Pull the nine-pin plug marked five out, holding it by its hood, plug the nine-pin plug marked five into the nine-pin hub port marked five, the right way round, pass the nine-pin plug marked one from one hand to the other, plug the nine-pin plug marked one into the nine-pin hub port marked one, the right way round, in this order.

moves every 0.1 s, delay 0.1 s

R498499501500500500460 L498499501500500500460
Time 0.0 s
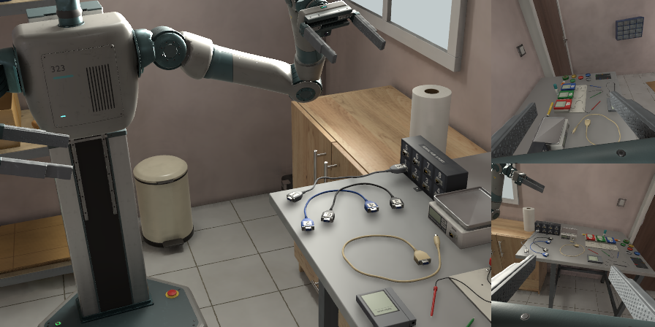C527 R413633523591532526527500404128e312670553 L561623625545534418412504453128e534675721

R503502504501501501460 L500498495500501498460
R509506508503502503460 L502498485501503495460
R521513516506505506460 L506497469501506490464
R531520523508507509464 L510496453502509484500
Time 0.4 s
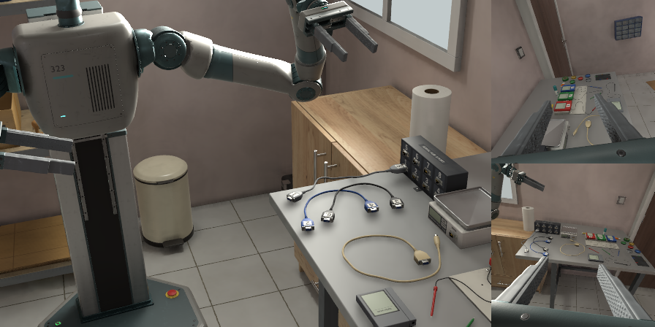C527 R416635525591534525525504403056e313671553 L562623621544533417411509456052e535673720

R541526531510509511500 L514495441501512478500
R547529536512510513500 L516495434501515473500
R549531539512510513500 L517496435500516470500
R550532541512510512500e530508501 L517497441498516468500
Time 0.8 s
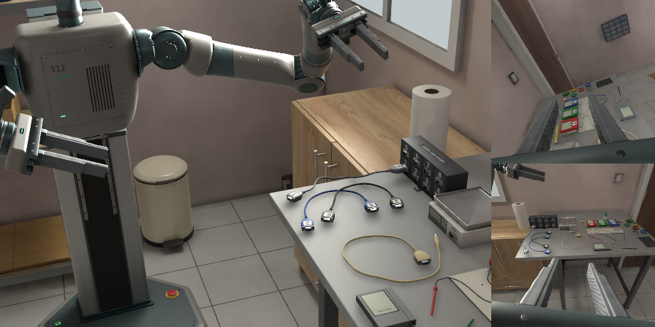C527 R429644534588543520514517403050e316672554 L567622602540526412410531469052e537668720

R549532542511510511500e534510502 L516499452496515467500e503491497
R549532543510510510500 L516500463493515467500e500500499
R547531542508510509500 L514503479490513468500e496512503
R544529542506509507500 L513506495487511470500e491522510
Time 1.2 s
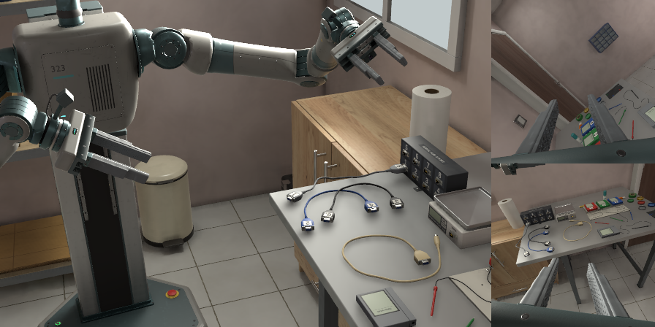C527 R448656550583553516498531405050e329676555 L574622585528507404426565483052e538664719

R541527540504507506500 L512510511485507473500e487528518
R537524537503506504500 L511512527483503478500e480541520
R533523535 L511515538483500483500e472559513
R533523535500504501500 L509518548482497488500e459581501
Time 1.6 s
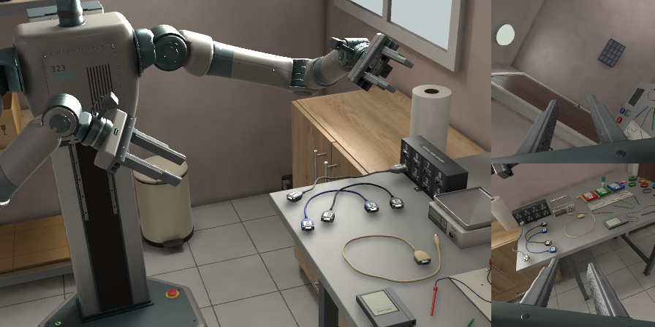C527 R461665563581558512489535407050e340680557 L578627592521484404445579475052e532677725

R537525540499503500500 L508522558480494492500e446595492
R541527546497502498500 L505526565479491497500e435595490
R543529550494500496500 L505531570478488501500e428588489
R542528551491498494500 L504533570479485506500e424577490
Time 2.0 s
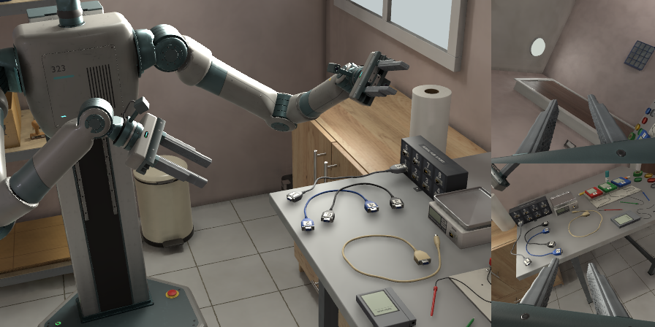C527 R472673576581557509487533407050e348684561 L581634609527464411452576455052e518700724

R541529553489495492500 L504536569479482511500e423566494
R538527550488492491500 L503536563481481515500e432549503
R533524546488490491500 L503534552484483516500e451525524
R529521540489489491500 L502528542486484515500e475497548
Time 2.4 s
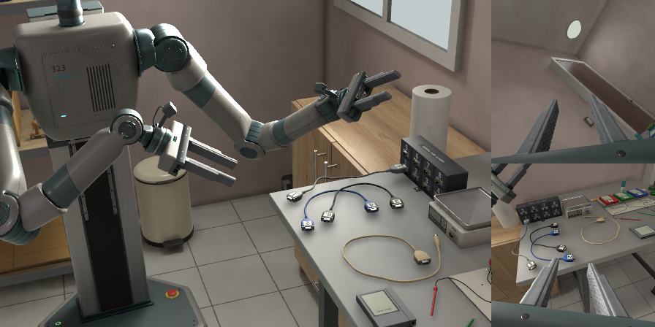C527 R486683593586551507495522403050e358694570 L582647632549450428456557430052e494722724

R527520538489488492500 L501526536487485515500e491481557
R528522539489486492500 L502531536487482518500e493481548
R527522539489485493500 L503537536487480522500e491490529
R522519531491486495500 L504540534488478525500e491499512
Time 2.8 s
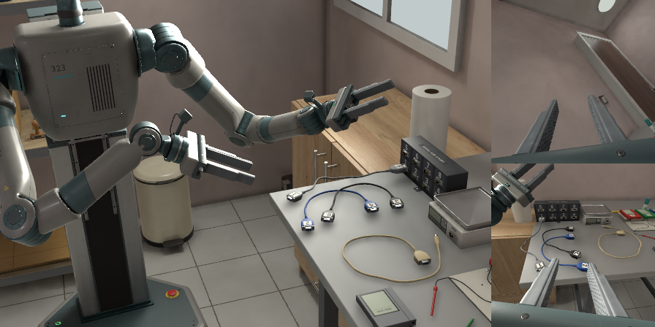C527 R496691606589544514511509401050e363700577 L583657645570451448462537415052e487720741

R515513522494490496500 L503542531489478527500
R508506512497494498500 L502543527491478528500
L501543523491479528500
L500543518492479528500
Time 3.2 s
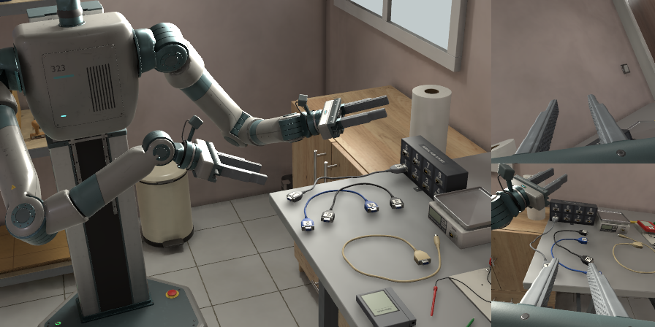C527 R501695614589541521522501402050e366700579 L584672655592471474477515404052e483720743

L499544514492479529500
L498544510493479530500
L497545507494480530500
L496547504495481530500
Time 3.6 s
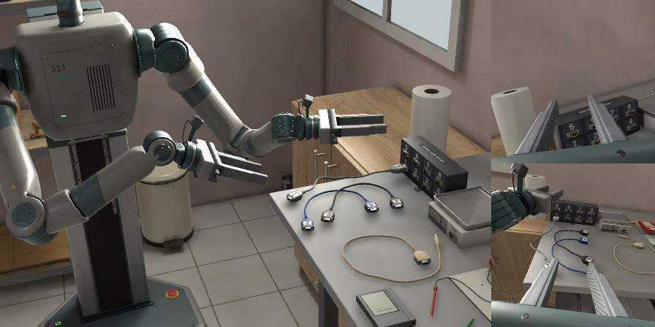C527 R501695614589541521523501403050e366700579 L584689660600507501501500400052e484728724

L495547500495482530500
L494545496496483529500
L494539493497485526500e507502437
L494530493498488520500
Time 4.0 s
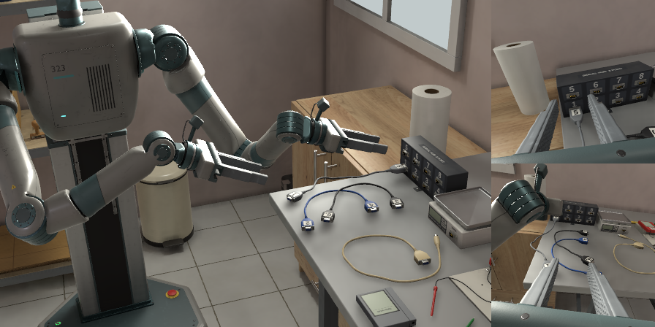C527 R501695613589541521522501403050e366700579 L583705659590539519521498402052e487731703

L495521494498492514500
hold
hold
hold
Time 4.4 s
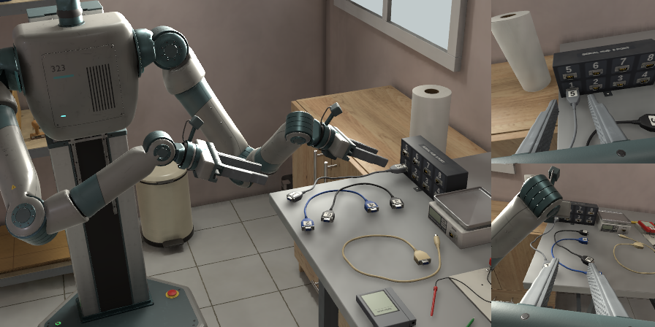C527 R501695614589541521522501403050e366700579 L582710657583550524528500404052e488730694

hold
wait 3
R498498502 L498498501
R497498502
hold
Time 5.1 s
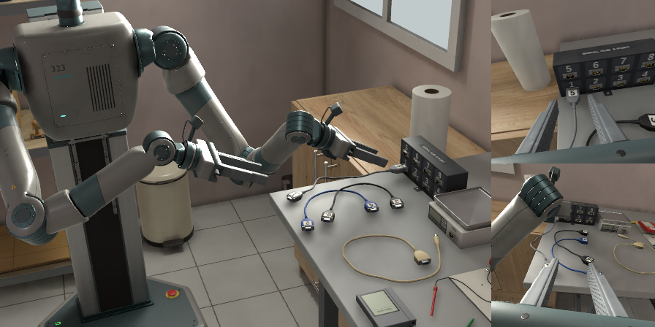C527 R501695614589541521523502403050e366700579 L582710657583550524528500404052e488730694

L498498501
hold
L499498501
hold
L501500501
L506505502
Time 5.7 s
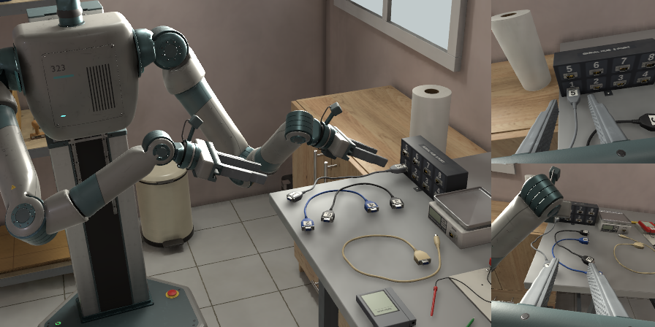C527 R501695614589541521523502403050e366700579 L582710657583550524528500404052e488730694

L513512504
L521519507
L525522509500500500500
L526521509
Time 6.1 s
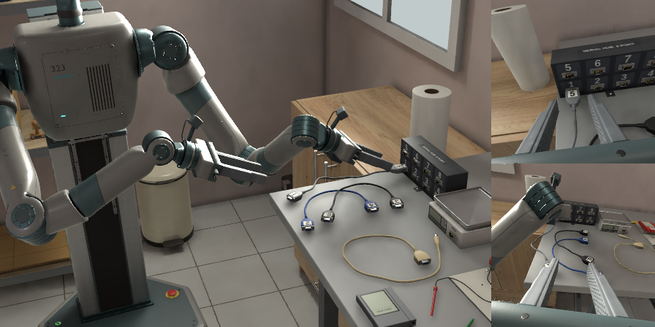C527 R501695614589541521523502403050e366700579 L587715659583550524528500404052e488730696

L523517507
L519512506500500500500
L514508505
hold
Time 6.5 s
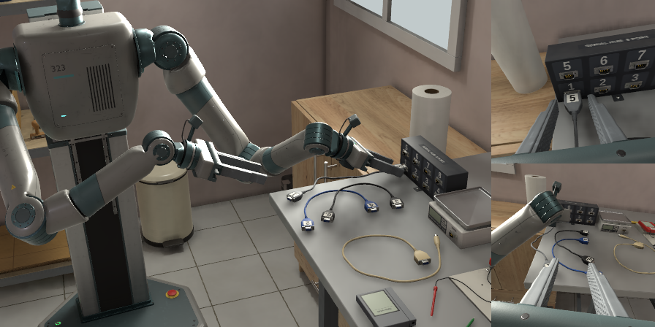C527 R501695614589541521522501403050e366700579 L595721661583550525528500404052e489730699

hold
hold
hold
L499499500500500500460
L499499501500500500460
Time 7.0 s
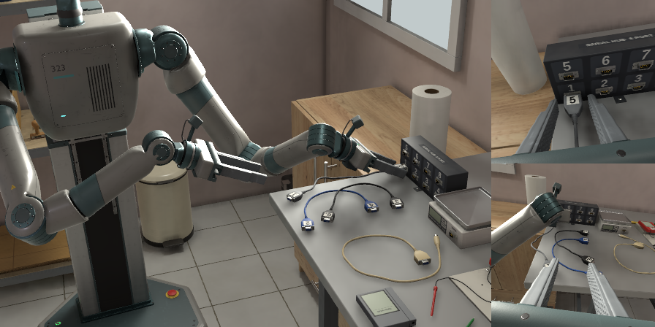C527 R501695614589541521523501403050e366700579 L596722662583550525528500404052e490729699

L499499501500500500460
L499498501500500500490
L498498501500500500490
L497498500500500500490
L495498500
L491498498
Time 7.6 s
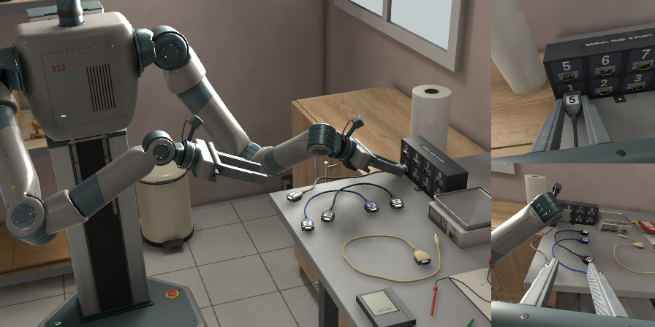C527 R501695614589542521522502403050e366700579 L597722662583550524528500404030e490729699

L486498497e493505495
R498498500 L482498496
L479497496
L482492496
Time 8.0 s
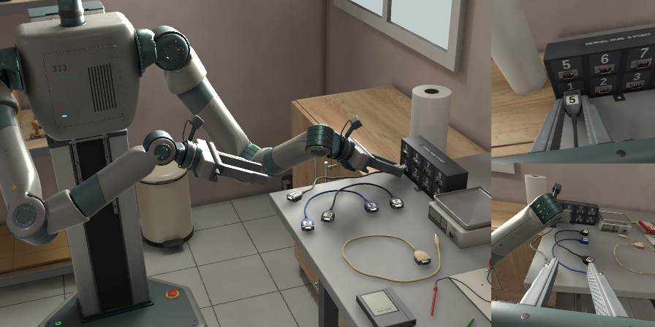C527 R501695614589541521523502403050e366700579 L593722661583550524528500404030e487731698

R499499501 L490486498
L497478500
L502473501
R499499501 L506472502
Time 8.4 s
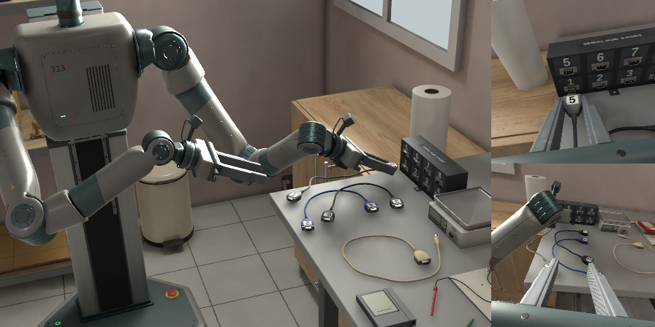C527 R501695614589541521523502403050e366700579 L590717660583550524528500404030e489730697

L508478503
L509486504
L508493504
L505497502
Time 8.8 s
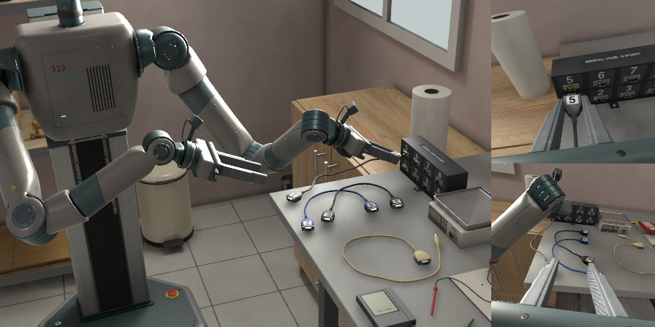C527 R501695614589541521523501403050e366700579 L593711660583550524528500404030e493728696

hold
hold
hold
hold
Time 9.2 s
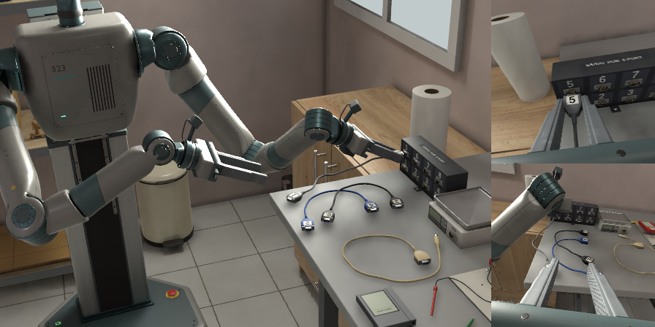C527 R501695614589541521522501403050e366700579 L594711661583550524528500404030e494727696

L499498501
L500498502
L502498502
L503498502
L504498502
L505498502500500499500
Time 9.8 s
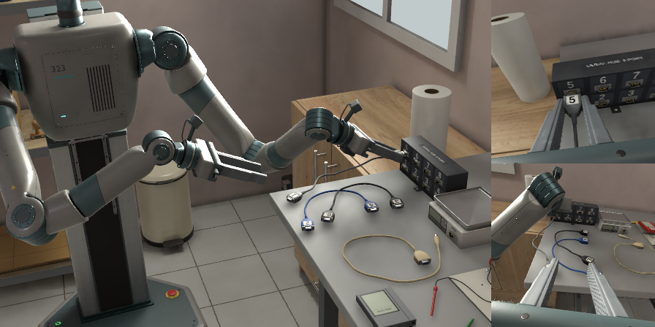C527 R501695614589541521523501403050e366700579 L595711661583551524528500404030e495727696

L506498502
L508498503
L510498503e502498498
L511498504
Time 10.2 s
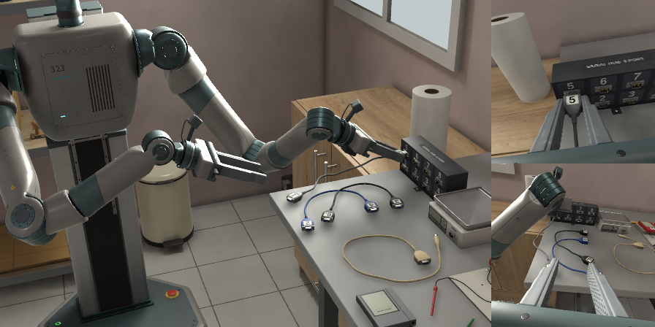C527 R501695614589541521522501403050e366700579 L596711661583551525528500404030e495726696

hold
hold
L504498502
L501498501
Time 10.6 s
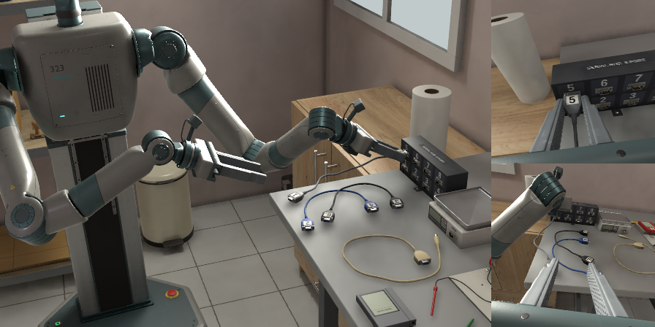C527 R501695614589541521523501403050e366700579 L597711662582551525528500404030e495726696

L499498500
L496498500
hold
hold
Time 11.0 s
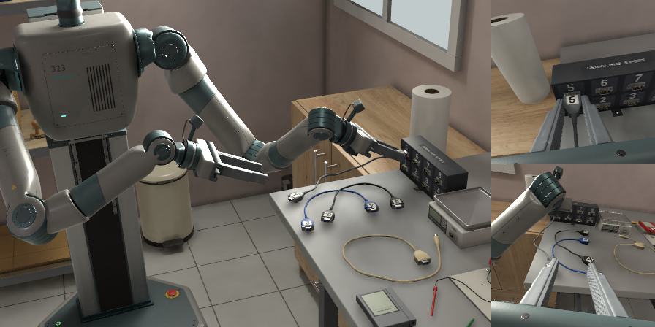C527 R501695614588542521523501403050e366700579 L597711662583550525528500404030e495726696

hold
R498498500 L497498501500500500516
hold
L497498500
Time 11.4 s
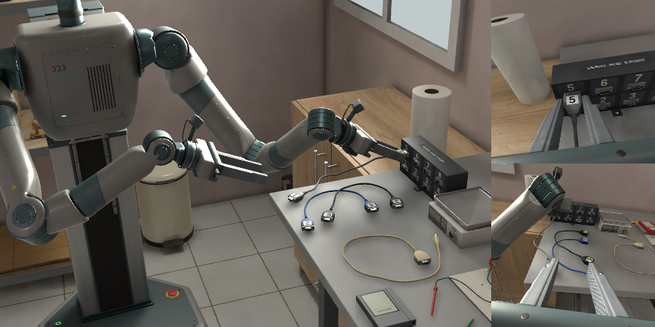C527 R501695614589541521523502403050e366700579 L596711662583550524528500404045e494727696

R499499501
R500500502500499499500 L498498500
R503502506500497497500 L492495499
R509505511499494494500 L483489496
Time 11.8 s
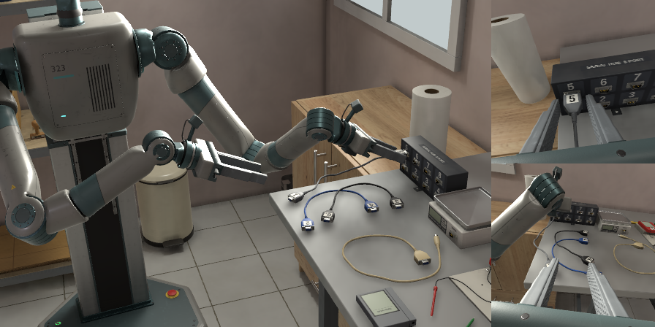C527 R501695614589541522523501403050e366700579 L596710661583550525528500404046e494727696

R518511521498488492500 L471481493500502499500
R528518531496483491500 L462475490501505497500
R535526538494479496500 L460472489502512493500
R539531540493478503500 L464473488503519488500e482509535
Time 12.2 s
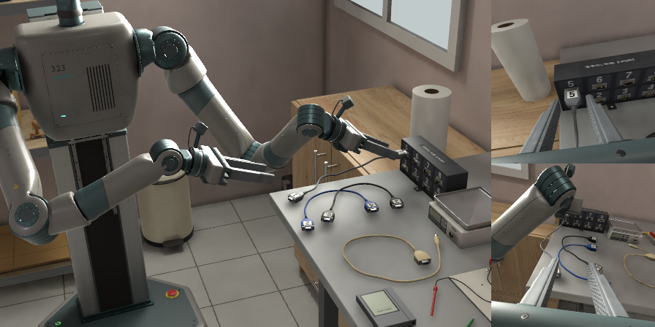C527 R506699620588535531534498406050e368700580 L588705659584549523526500403046e493727696

R535531533494480510500 L473477490503525485500e479508554
R527528525495482515500 L481482492504527484500
R516520516496487515500 L487485494504528483500
R508512509498491512500 L490487493504528483500
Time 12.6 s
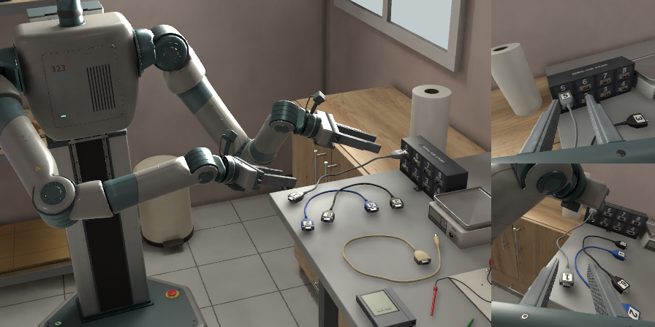C527 R519710631576544548556495417050e384688582 L579698655594535502502502400046e487730711

R502505504499495507500 L491489494503528483500
L492490494503528483500
L493492496503527484500
L494493497503524486500e488471560
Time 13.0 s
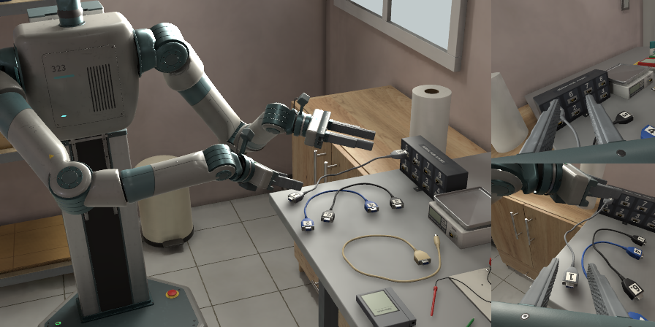C527 R521713634566552553563500422050e392682585 L576694653594515470468511406046e479722744

L495495498502519489500e491477543
L496496498502513492500e495484528
L497498499501508495500
L498498500
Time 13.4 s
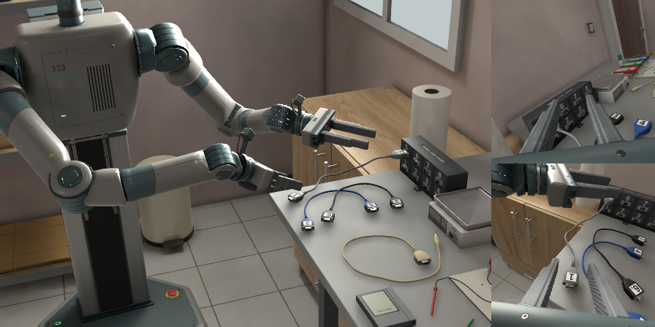C527 R521713634566553553563500422050e392682585 L575693652587506451451519415046e477715756

hold
hold
hold
R499506501500502500492
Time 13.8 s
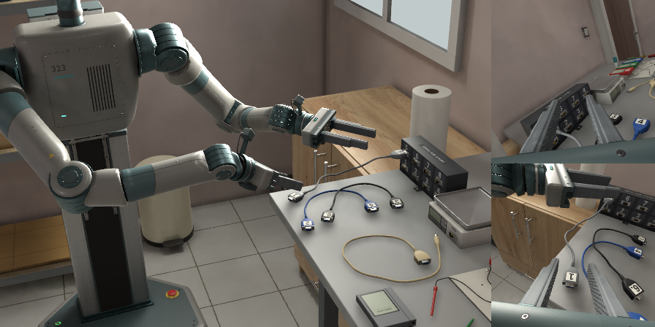C527 R521713634566553553563500422050e392682585 L575693652586505449449519416046e477715757

R500514501500503500500
R500521502500504501500
R500522501
R500520501500502500500
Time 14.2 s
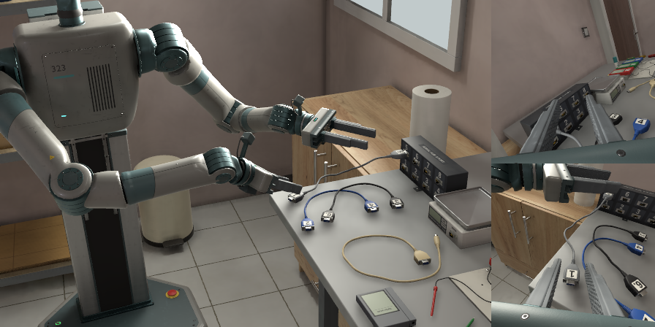C527 R521718634568553551560500420042e391685586 L575693652586505449449519416046e477715757

R499517501
R499511501
hold
hold
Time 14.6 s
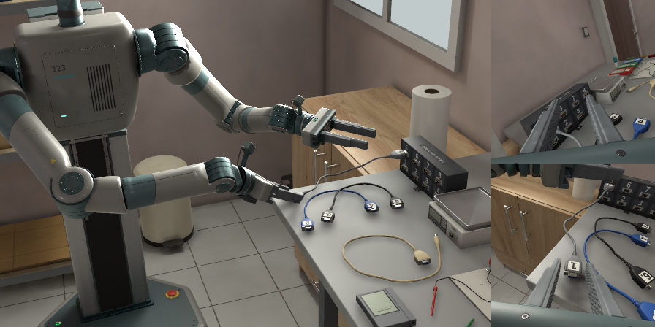C527 R521723634568553550559500419042e391688587 L575693652586505449449519416046e477715757

hold
hold
R499498500499500500460
R499498500499500500460
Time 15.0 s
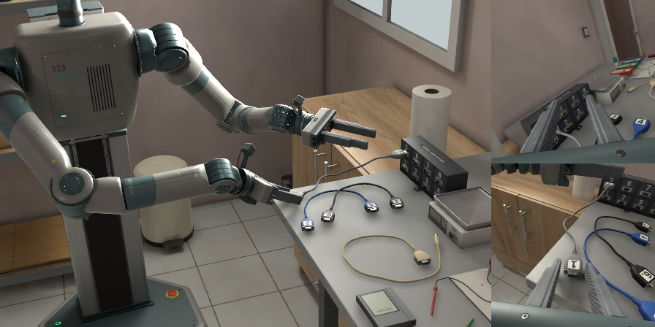C527 R521724634568553550559500419041e391688587 L575693652586505449449519416046e477715757

R498498501500500500470
R498499501
R498494501 L494498501500502499500
R499486500 L485496501501506498500
R499473500497499499500 L472493500501513496500
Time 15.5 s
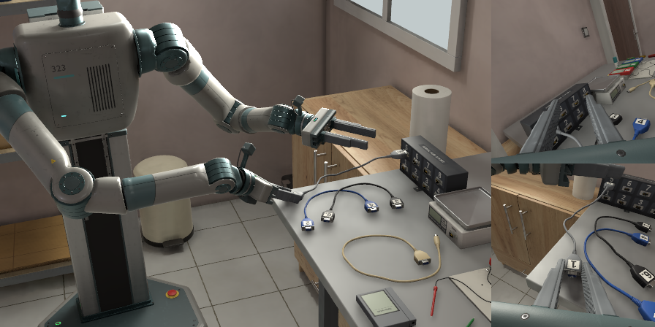C527 R521723634568553550559500419030e391687587 L574693652585504448448520417046e476714758

R498461500492496497500 L458490499502520494500
R496457500485493494500 L447489498502526491500
R495461499479490492500 L439489495502530489500
R494468498475487491500 L438491493501532488500
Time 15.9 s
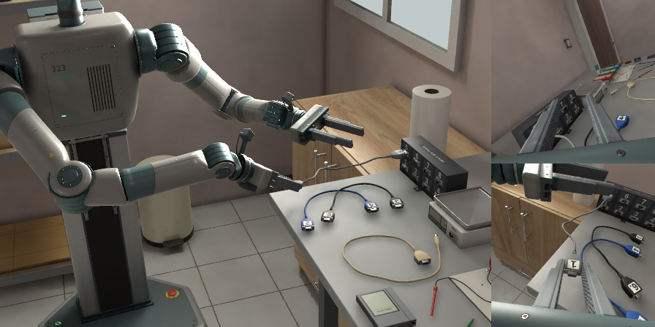C527 R521713634568555549562492422030e392681583 L563690651574501433435525428046e473705769

R494473497473486490500 L440493490501532487500
R495474497472486489500 L444496489501533486500
R495474497472486489500 L449498489500533485500
R495475497472486490500 L455501489500533485500e523478504
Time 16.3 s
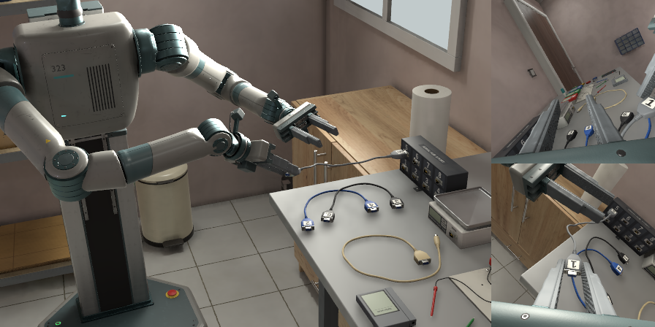C527 R519702632569560540570459442030e393667577 L541688647541493409417538460046e470691782

R495477497474487491500 L461503491500533485500e530485496
R496480498479490492500 L467506492500533486500e535492488
R496485499484492494500 L474509494501533486500e539499480
R497490500490495496500 L480512495502532487500e544497476
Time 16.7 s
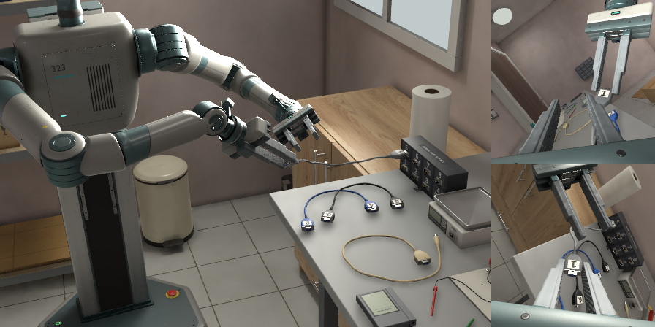C527 R518695631571563532571438466030e393658574 L529689643503490401415553492046e480687779

L486514496503530488500e548494473
R498497500 L491514495503525490500e543497472
L495512493503519491500e533503473
L497508493502512493500e521505480
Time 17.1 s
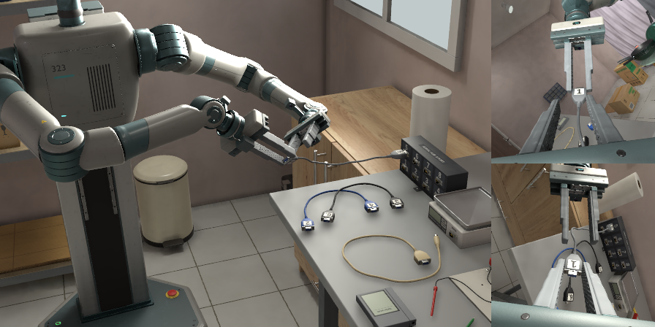C527 R518693631571563531570434473030e393656574 L524694641470494405425563520046e494687771

L497504495e512503488
Le505501495
hold
R499499501499500500500
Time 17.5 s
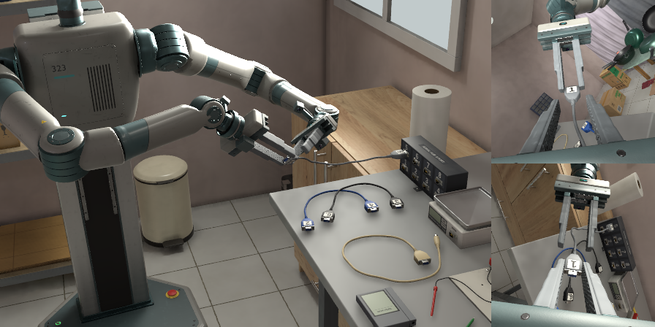C527 R518693631571563531570434473030e393656574 L524696640462497407430566527046e497687768

hold
hold
L497498494501500500500
L494497488
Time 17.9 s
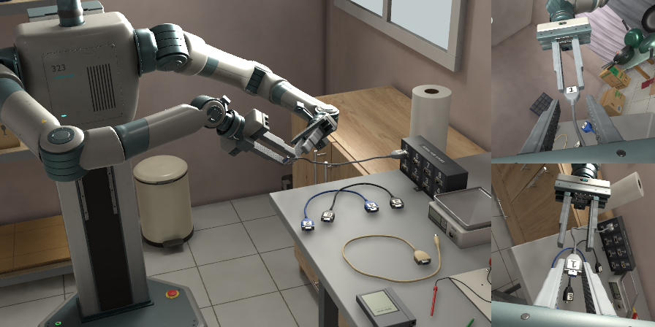C527 R518693631571563530570434473030e393656574 L524696640462497407430566527046e497687768

L491497482501501500500
L490497481501501500500
L490498483
L492498486
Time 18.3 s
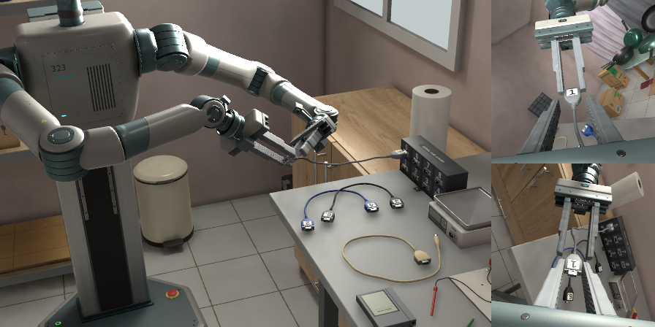C527 R518693631571563530570434473030e393656574 L522696635461498408430566528046e500687766

hold
L497498496
hold
hold
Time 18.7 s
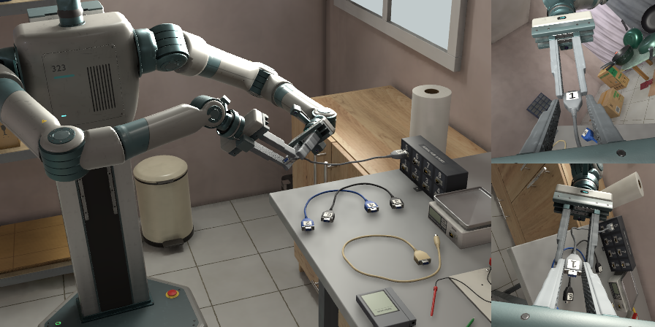C527 R518693631571563530570434473030e393656574 L521696631461499408430566528046e501687764

hold
L498499501500500500460
L498499501500500500460
L499499501500500500460
L499499501500500500490
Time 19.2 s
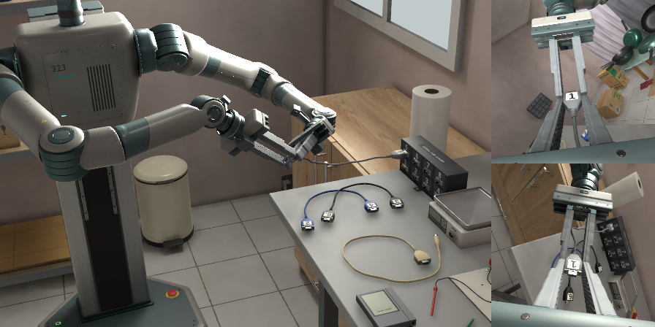C527 R518693631571563530570434473030e393656574 L520696631461499408430566529030e501687764

L499499500500500500490
L499499500500500500490
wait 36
R498498501500500500520
hold
hold
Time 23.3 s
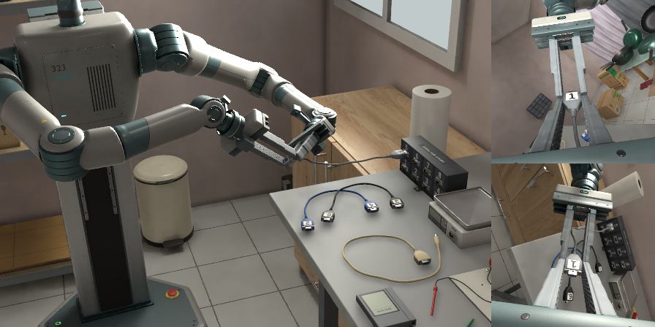C527 R518693631571564530570434473047e394656574 L521696631461499408430566529030e501687764

R498499500
R495497498499500501500 L498498501
R487493492498500504500
R477487484495500509500
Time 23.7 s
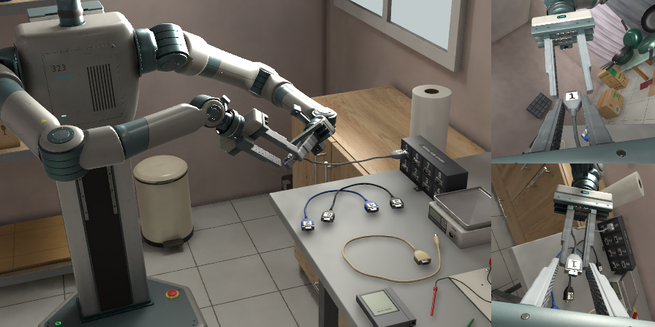C527 R518693631571564530571434473050e393655574 L521696631461499408430565529030e501687764

R465482474491501516500
R455480463488502521500 L501499500500498501500
R448482452486502525500 L505500500499494503500
R445486442485502526500 L511501500499487506500
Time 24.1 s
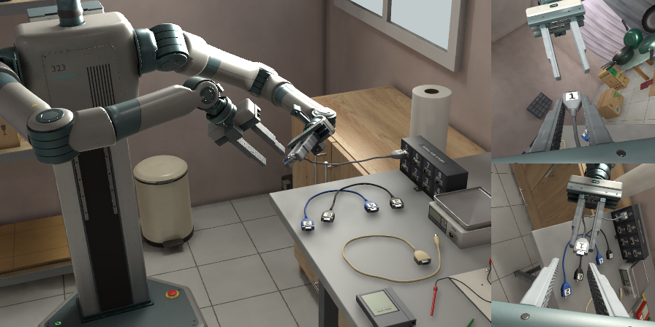C527 R504687619556581519583448479050e390638569 L521696631463498407429565527030e500688765

R446490436486502525500 L518502499498480509500
R448493435488502522500 L525503499498474511500e466521512
R452496436490502519500 L529505500497470513500e462524511
R460498444492501515500 L532506500497467514500
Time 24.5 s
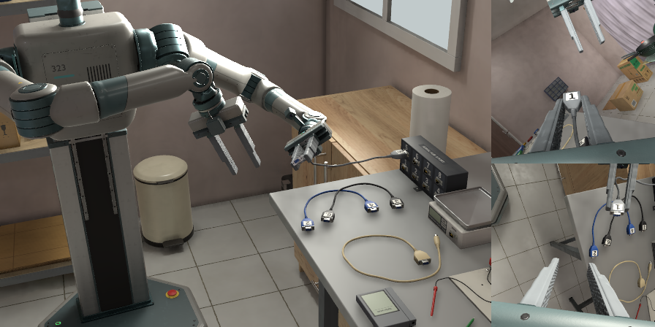C527 R488685597534594505593467484050e385625566 L529697630489493401417556505030e490694768

R469500456494501511500 L533507502497466515500
R480500471496501507500 L533507503497466515500
R488500485497501504500 L533507504497466515500
L533508505497466515500
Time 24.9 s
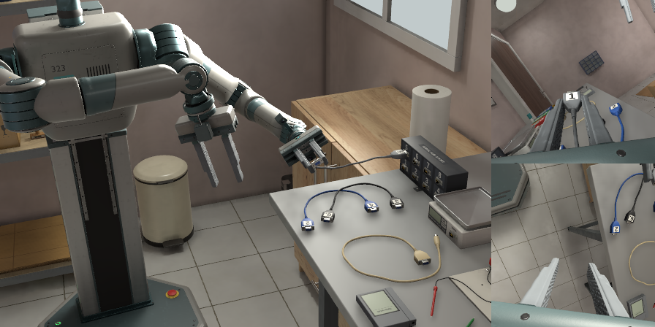C527 R480685585524597499596476484050e381622564 L540700631529491405414541470030e477704768

R498499499 L533508505497466515500
R499499500 L532509506497466516500
L531509507497466516500e484538462
L530509508497466515500
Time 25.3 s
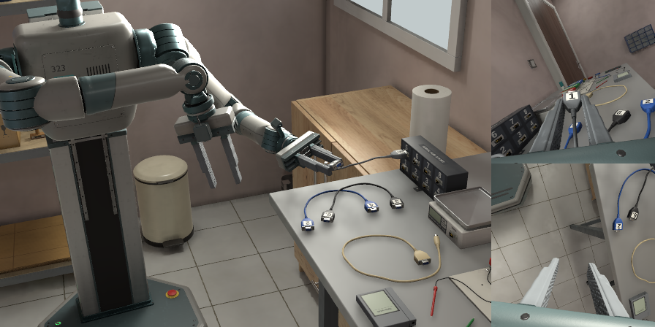C527 R480685584524597499596476485050e382622564 L552703633564496423426524437030e471715760

L529510509498466515500
L528510509498466515500
L527510509497466516500
L527511510497466515500e489540409
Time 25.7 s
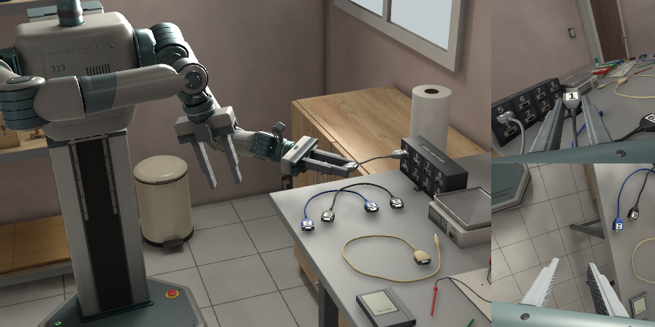C527 R480685584524597498596476485050e382622564 L560706635586505450449513415030e467726746

L526511510497466515500
L524511510497466515500
L523511510497466516500
L524512511497466516500
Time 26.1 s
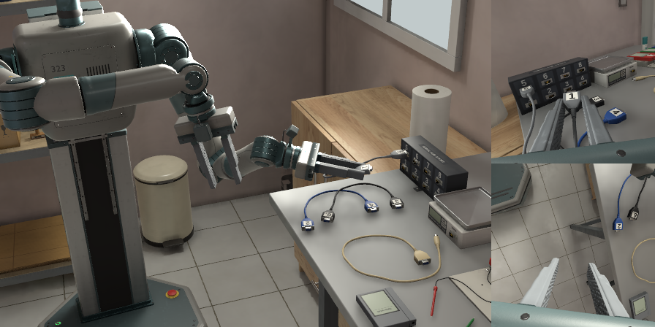C527 R480685584524597498596476485050e382621564 L570711639597522490489502401030e465739708

L529513513497466515500
L534514514498470513500
L541514517499478510500
L544514521499488506500
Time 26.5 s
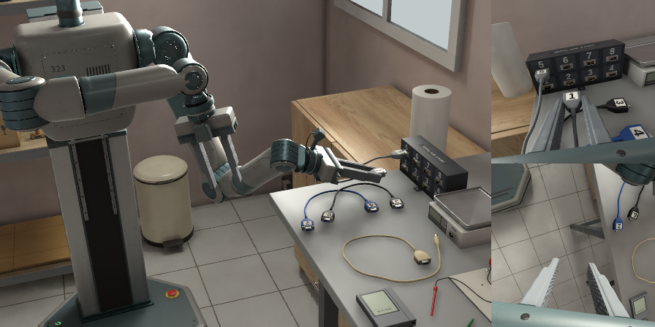C527 R480685584524597498596476485050e382621564 L580716643591536519521500402030e469738686

L540512525
L529511530
L514508534500500500500e502502523
L504506533
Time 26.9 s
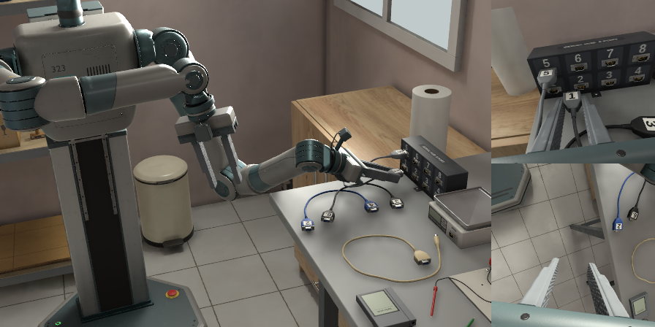C527 R480685584524597498596476485050e382621564 L592721652588540526528500404030e477735683

L501504527
L502503519
hold
hold
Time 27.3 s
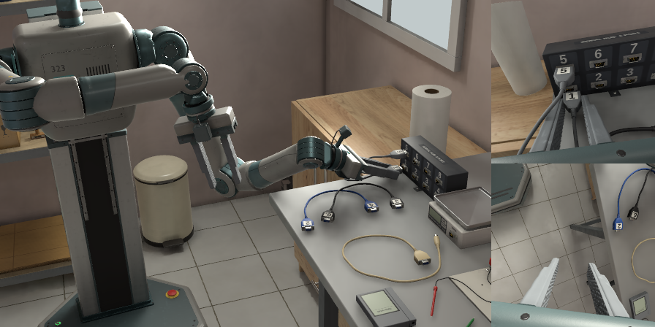C527 R480685584524597498596476484050e382621564 L593723660588540526528501404030e476736690

hold
hold
L500498502499500499500
L501499503499499499500
L502499503
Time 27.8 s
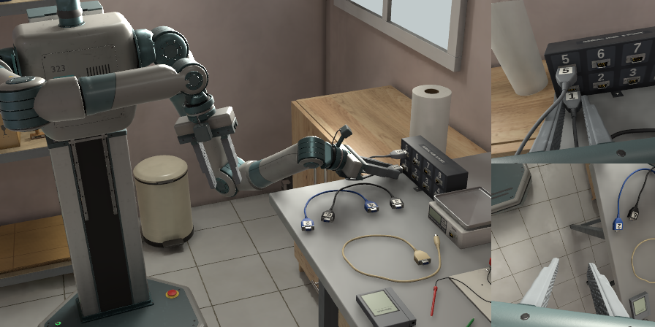C527 R480685584524597499596476485050e382621564 L593723660588540526528500404030e476736691

L503498503
L504498503
L505498503
L507499504
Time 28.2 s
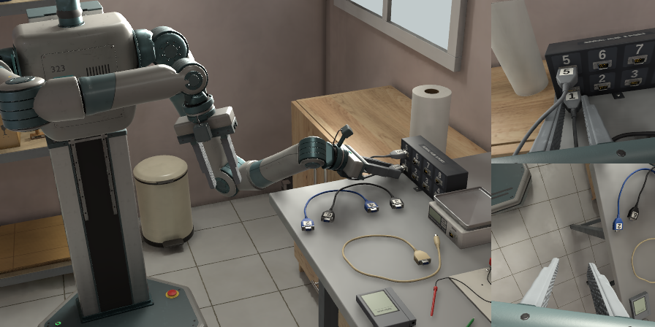C527 R480685584524597499596476484050e382621564 L594723661588539526529500404030e477736691

L508499504
L510499505
L511499505
L511499505500500499500
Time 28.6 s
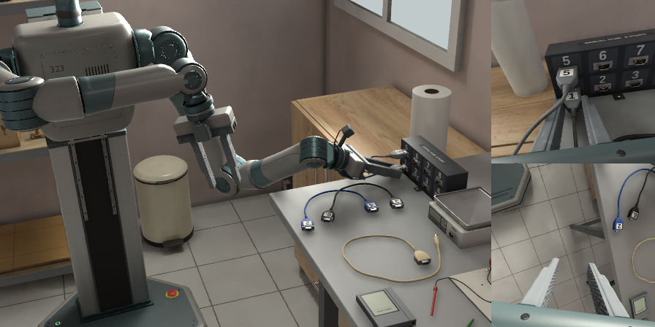C527 R480685584524597499596476485050e382621564 L595723661588540526529500404030e477735691

L509499504
L504499503
L501499502
L499499501
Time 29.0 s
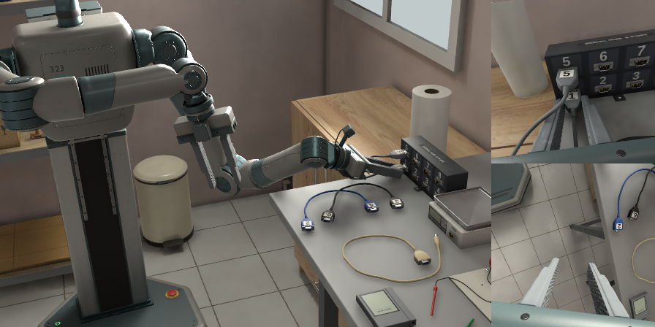C527 R480685584524597499596476485050e382621564 L595723661588539526529500404030e478735691

L496499501
hold
hold
R497498501
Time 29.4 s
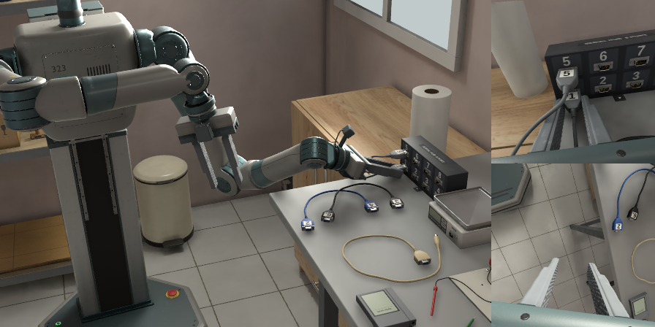C527 R481685584524597499596476485050e382621564 L595723661589539526528500404030e477735692

L497499502
hold
hold
L498498501500500500500
hold
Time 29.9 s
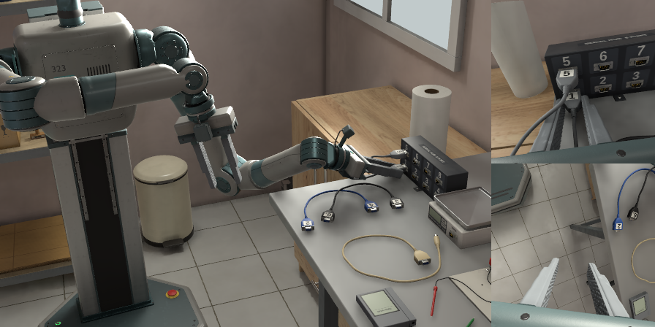C527 R480685584524597498596476484050e382621564 L595723661589538526528500404030e477735692

L498498500
hold
L499498501
R498499500
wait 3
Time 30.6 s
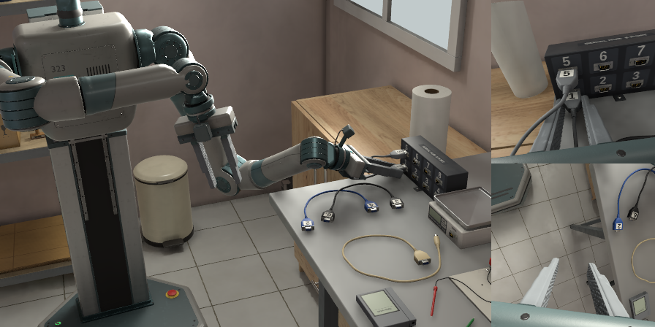C527 R480685584524597498596476485050e382621564 L595723661589539526528500404030e477735692

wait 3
L499498501500500500511
hold
L498499501
L490496499
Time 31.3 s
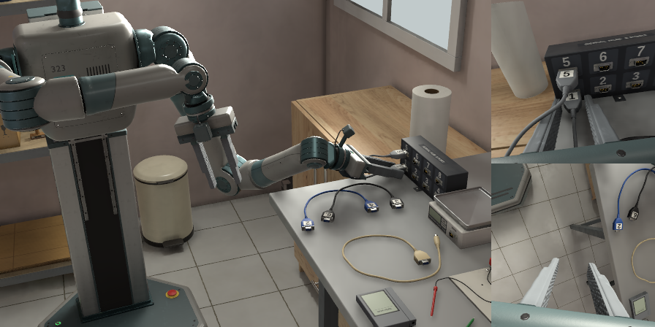C527 R480685584524597499596476485050e382621564 L595722661588539526528500404040e477735692

L480492496
L466486493
L456481491
L449480490
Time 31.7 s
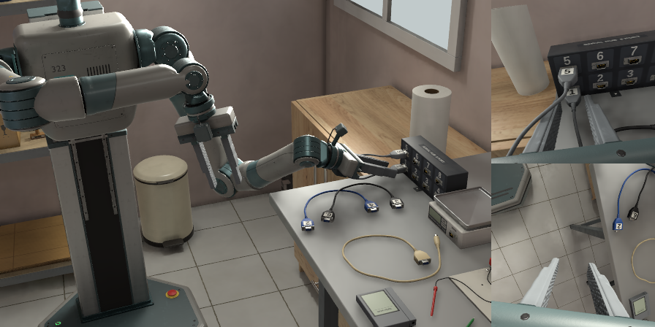C527 R480685584524597499596476485050e382621564 L587719659588539526528500404040e473737691

L446481491500499500500
L444482492e471507485
R499499501 L444483492
L444481491
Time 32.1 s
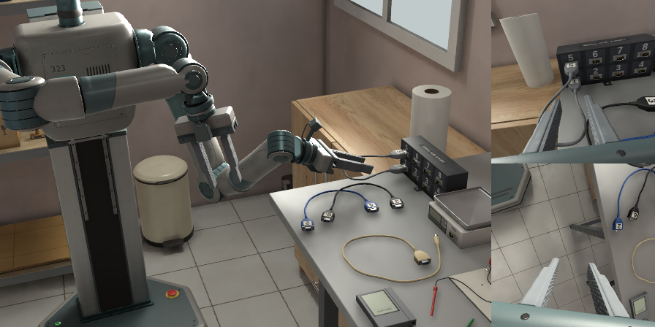C527 R480685584524597499596476485050e382621564 L569713655588539526528500404041e464739687

L445479491
L448476491
L452474490
L461475491
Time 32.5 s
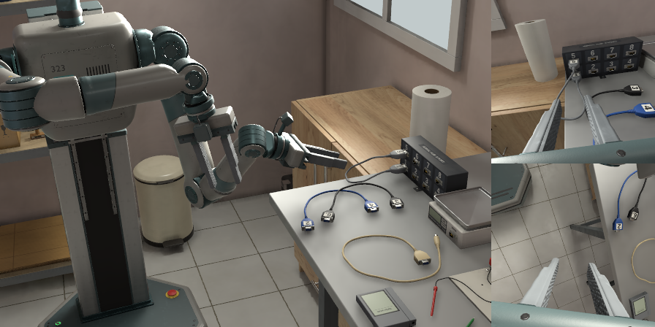C527 R480685584524597499596476485050e382621564 L551706652588539526529500404041e455741681

L470479493
L482487496
hold
L497497500
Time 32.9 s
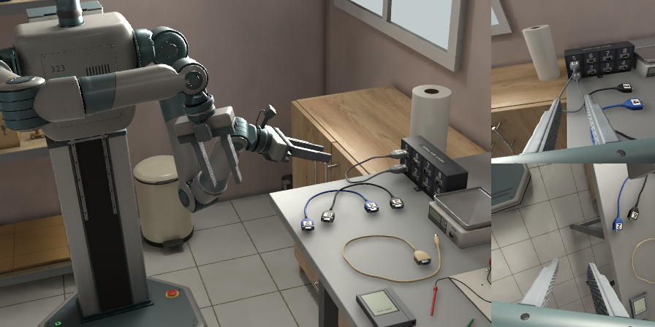C527 R480685584524597499596476485050e382621564 L544701650588539526529500404041e453740676

hold
hold
hold
hold
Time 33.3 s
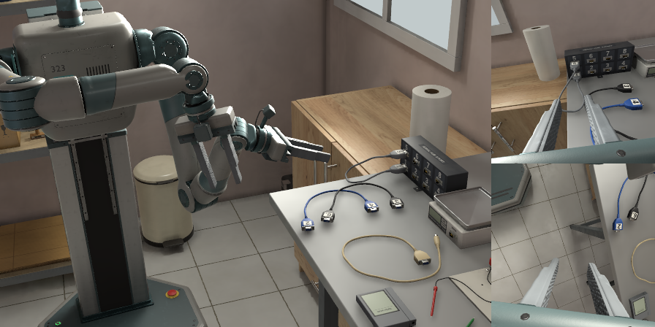C527 R480685584524597498596476485050e382621564 L543701649588539527529500404041e453740676

hold
hold
hold
hold
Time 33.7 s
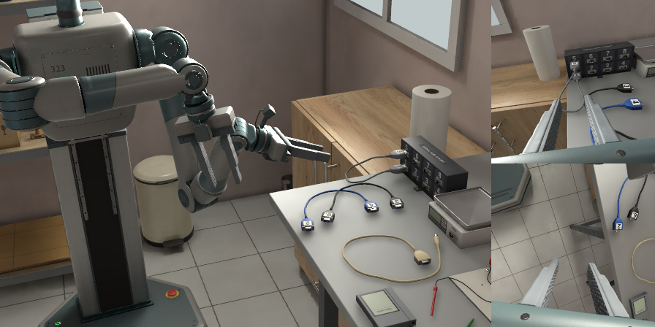C527 R480685584524597498596476485050e382621564 L543701649588539527529500404041e453740675

done
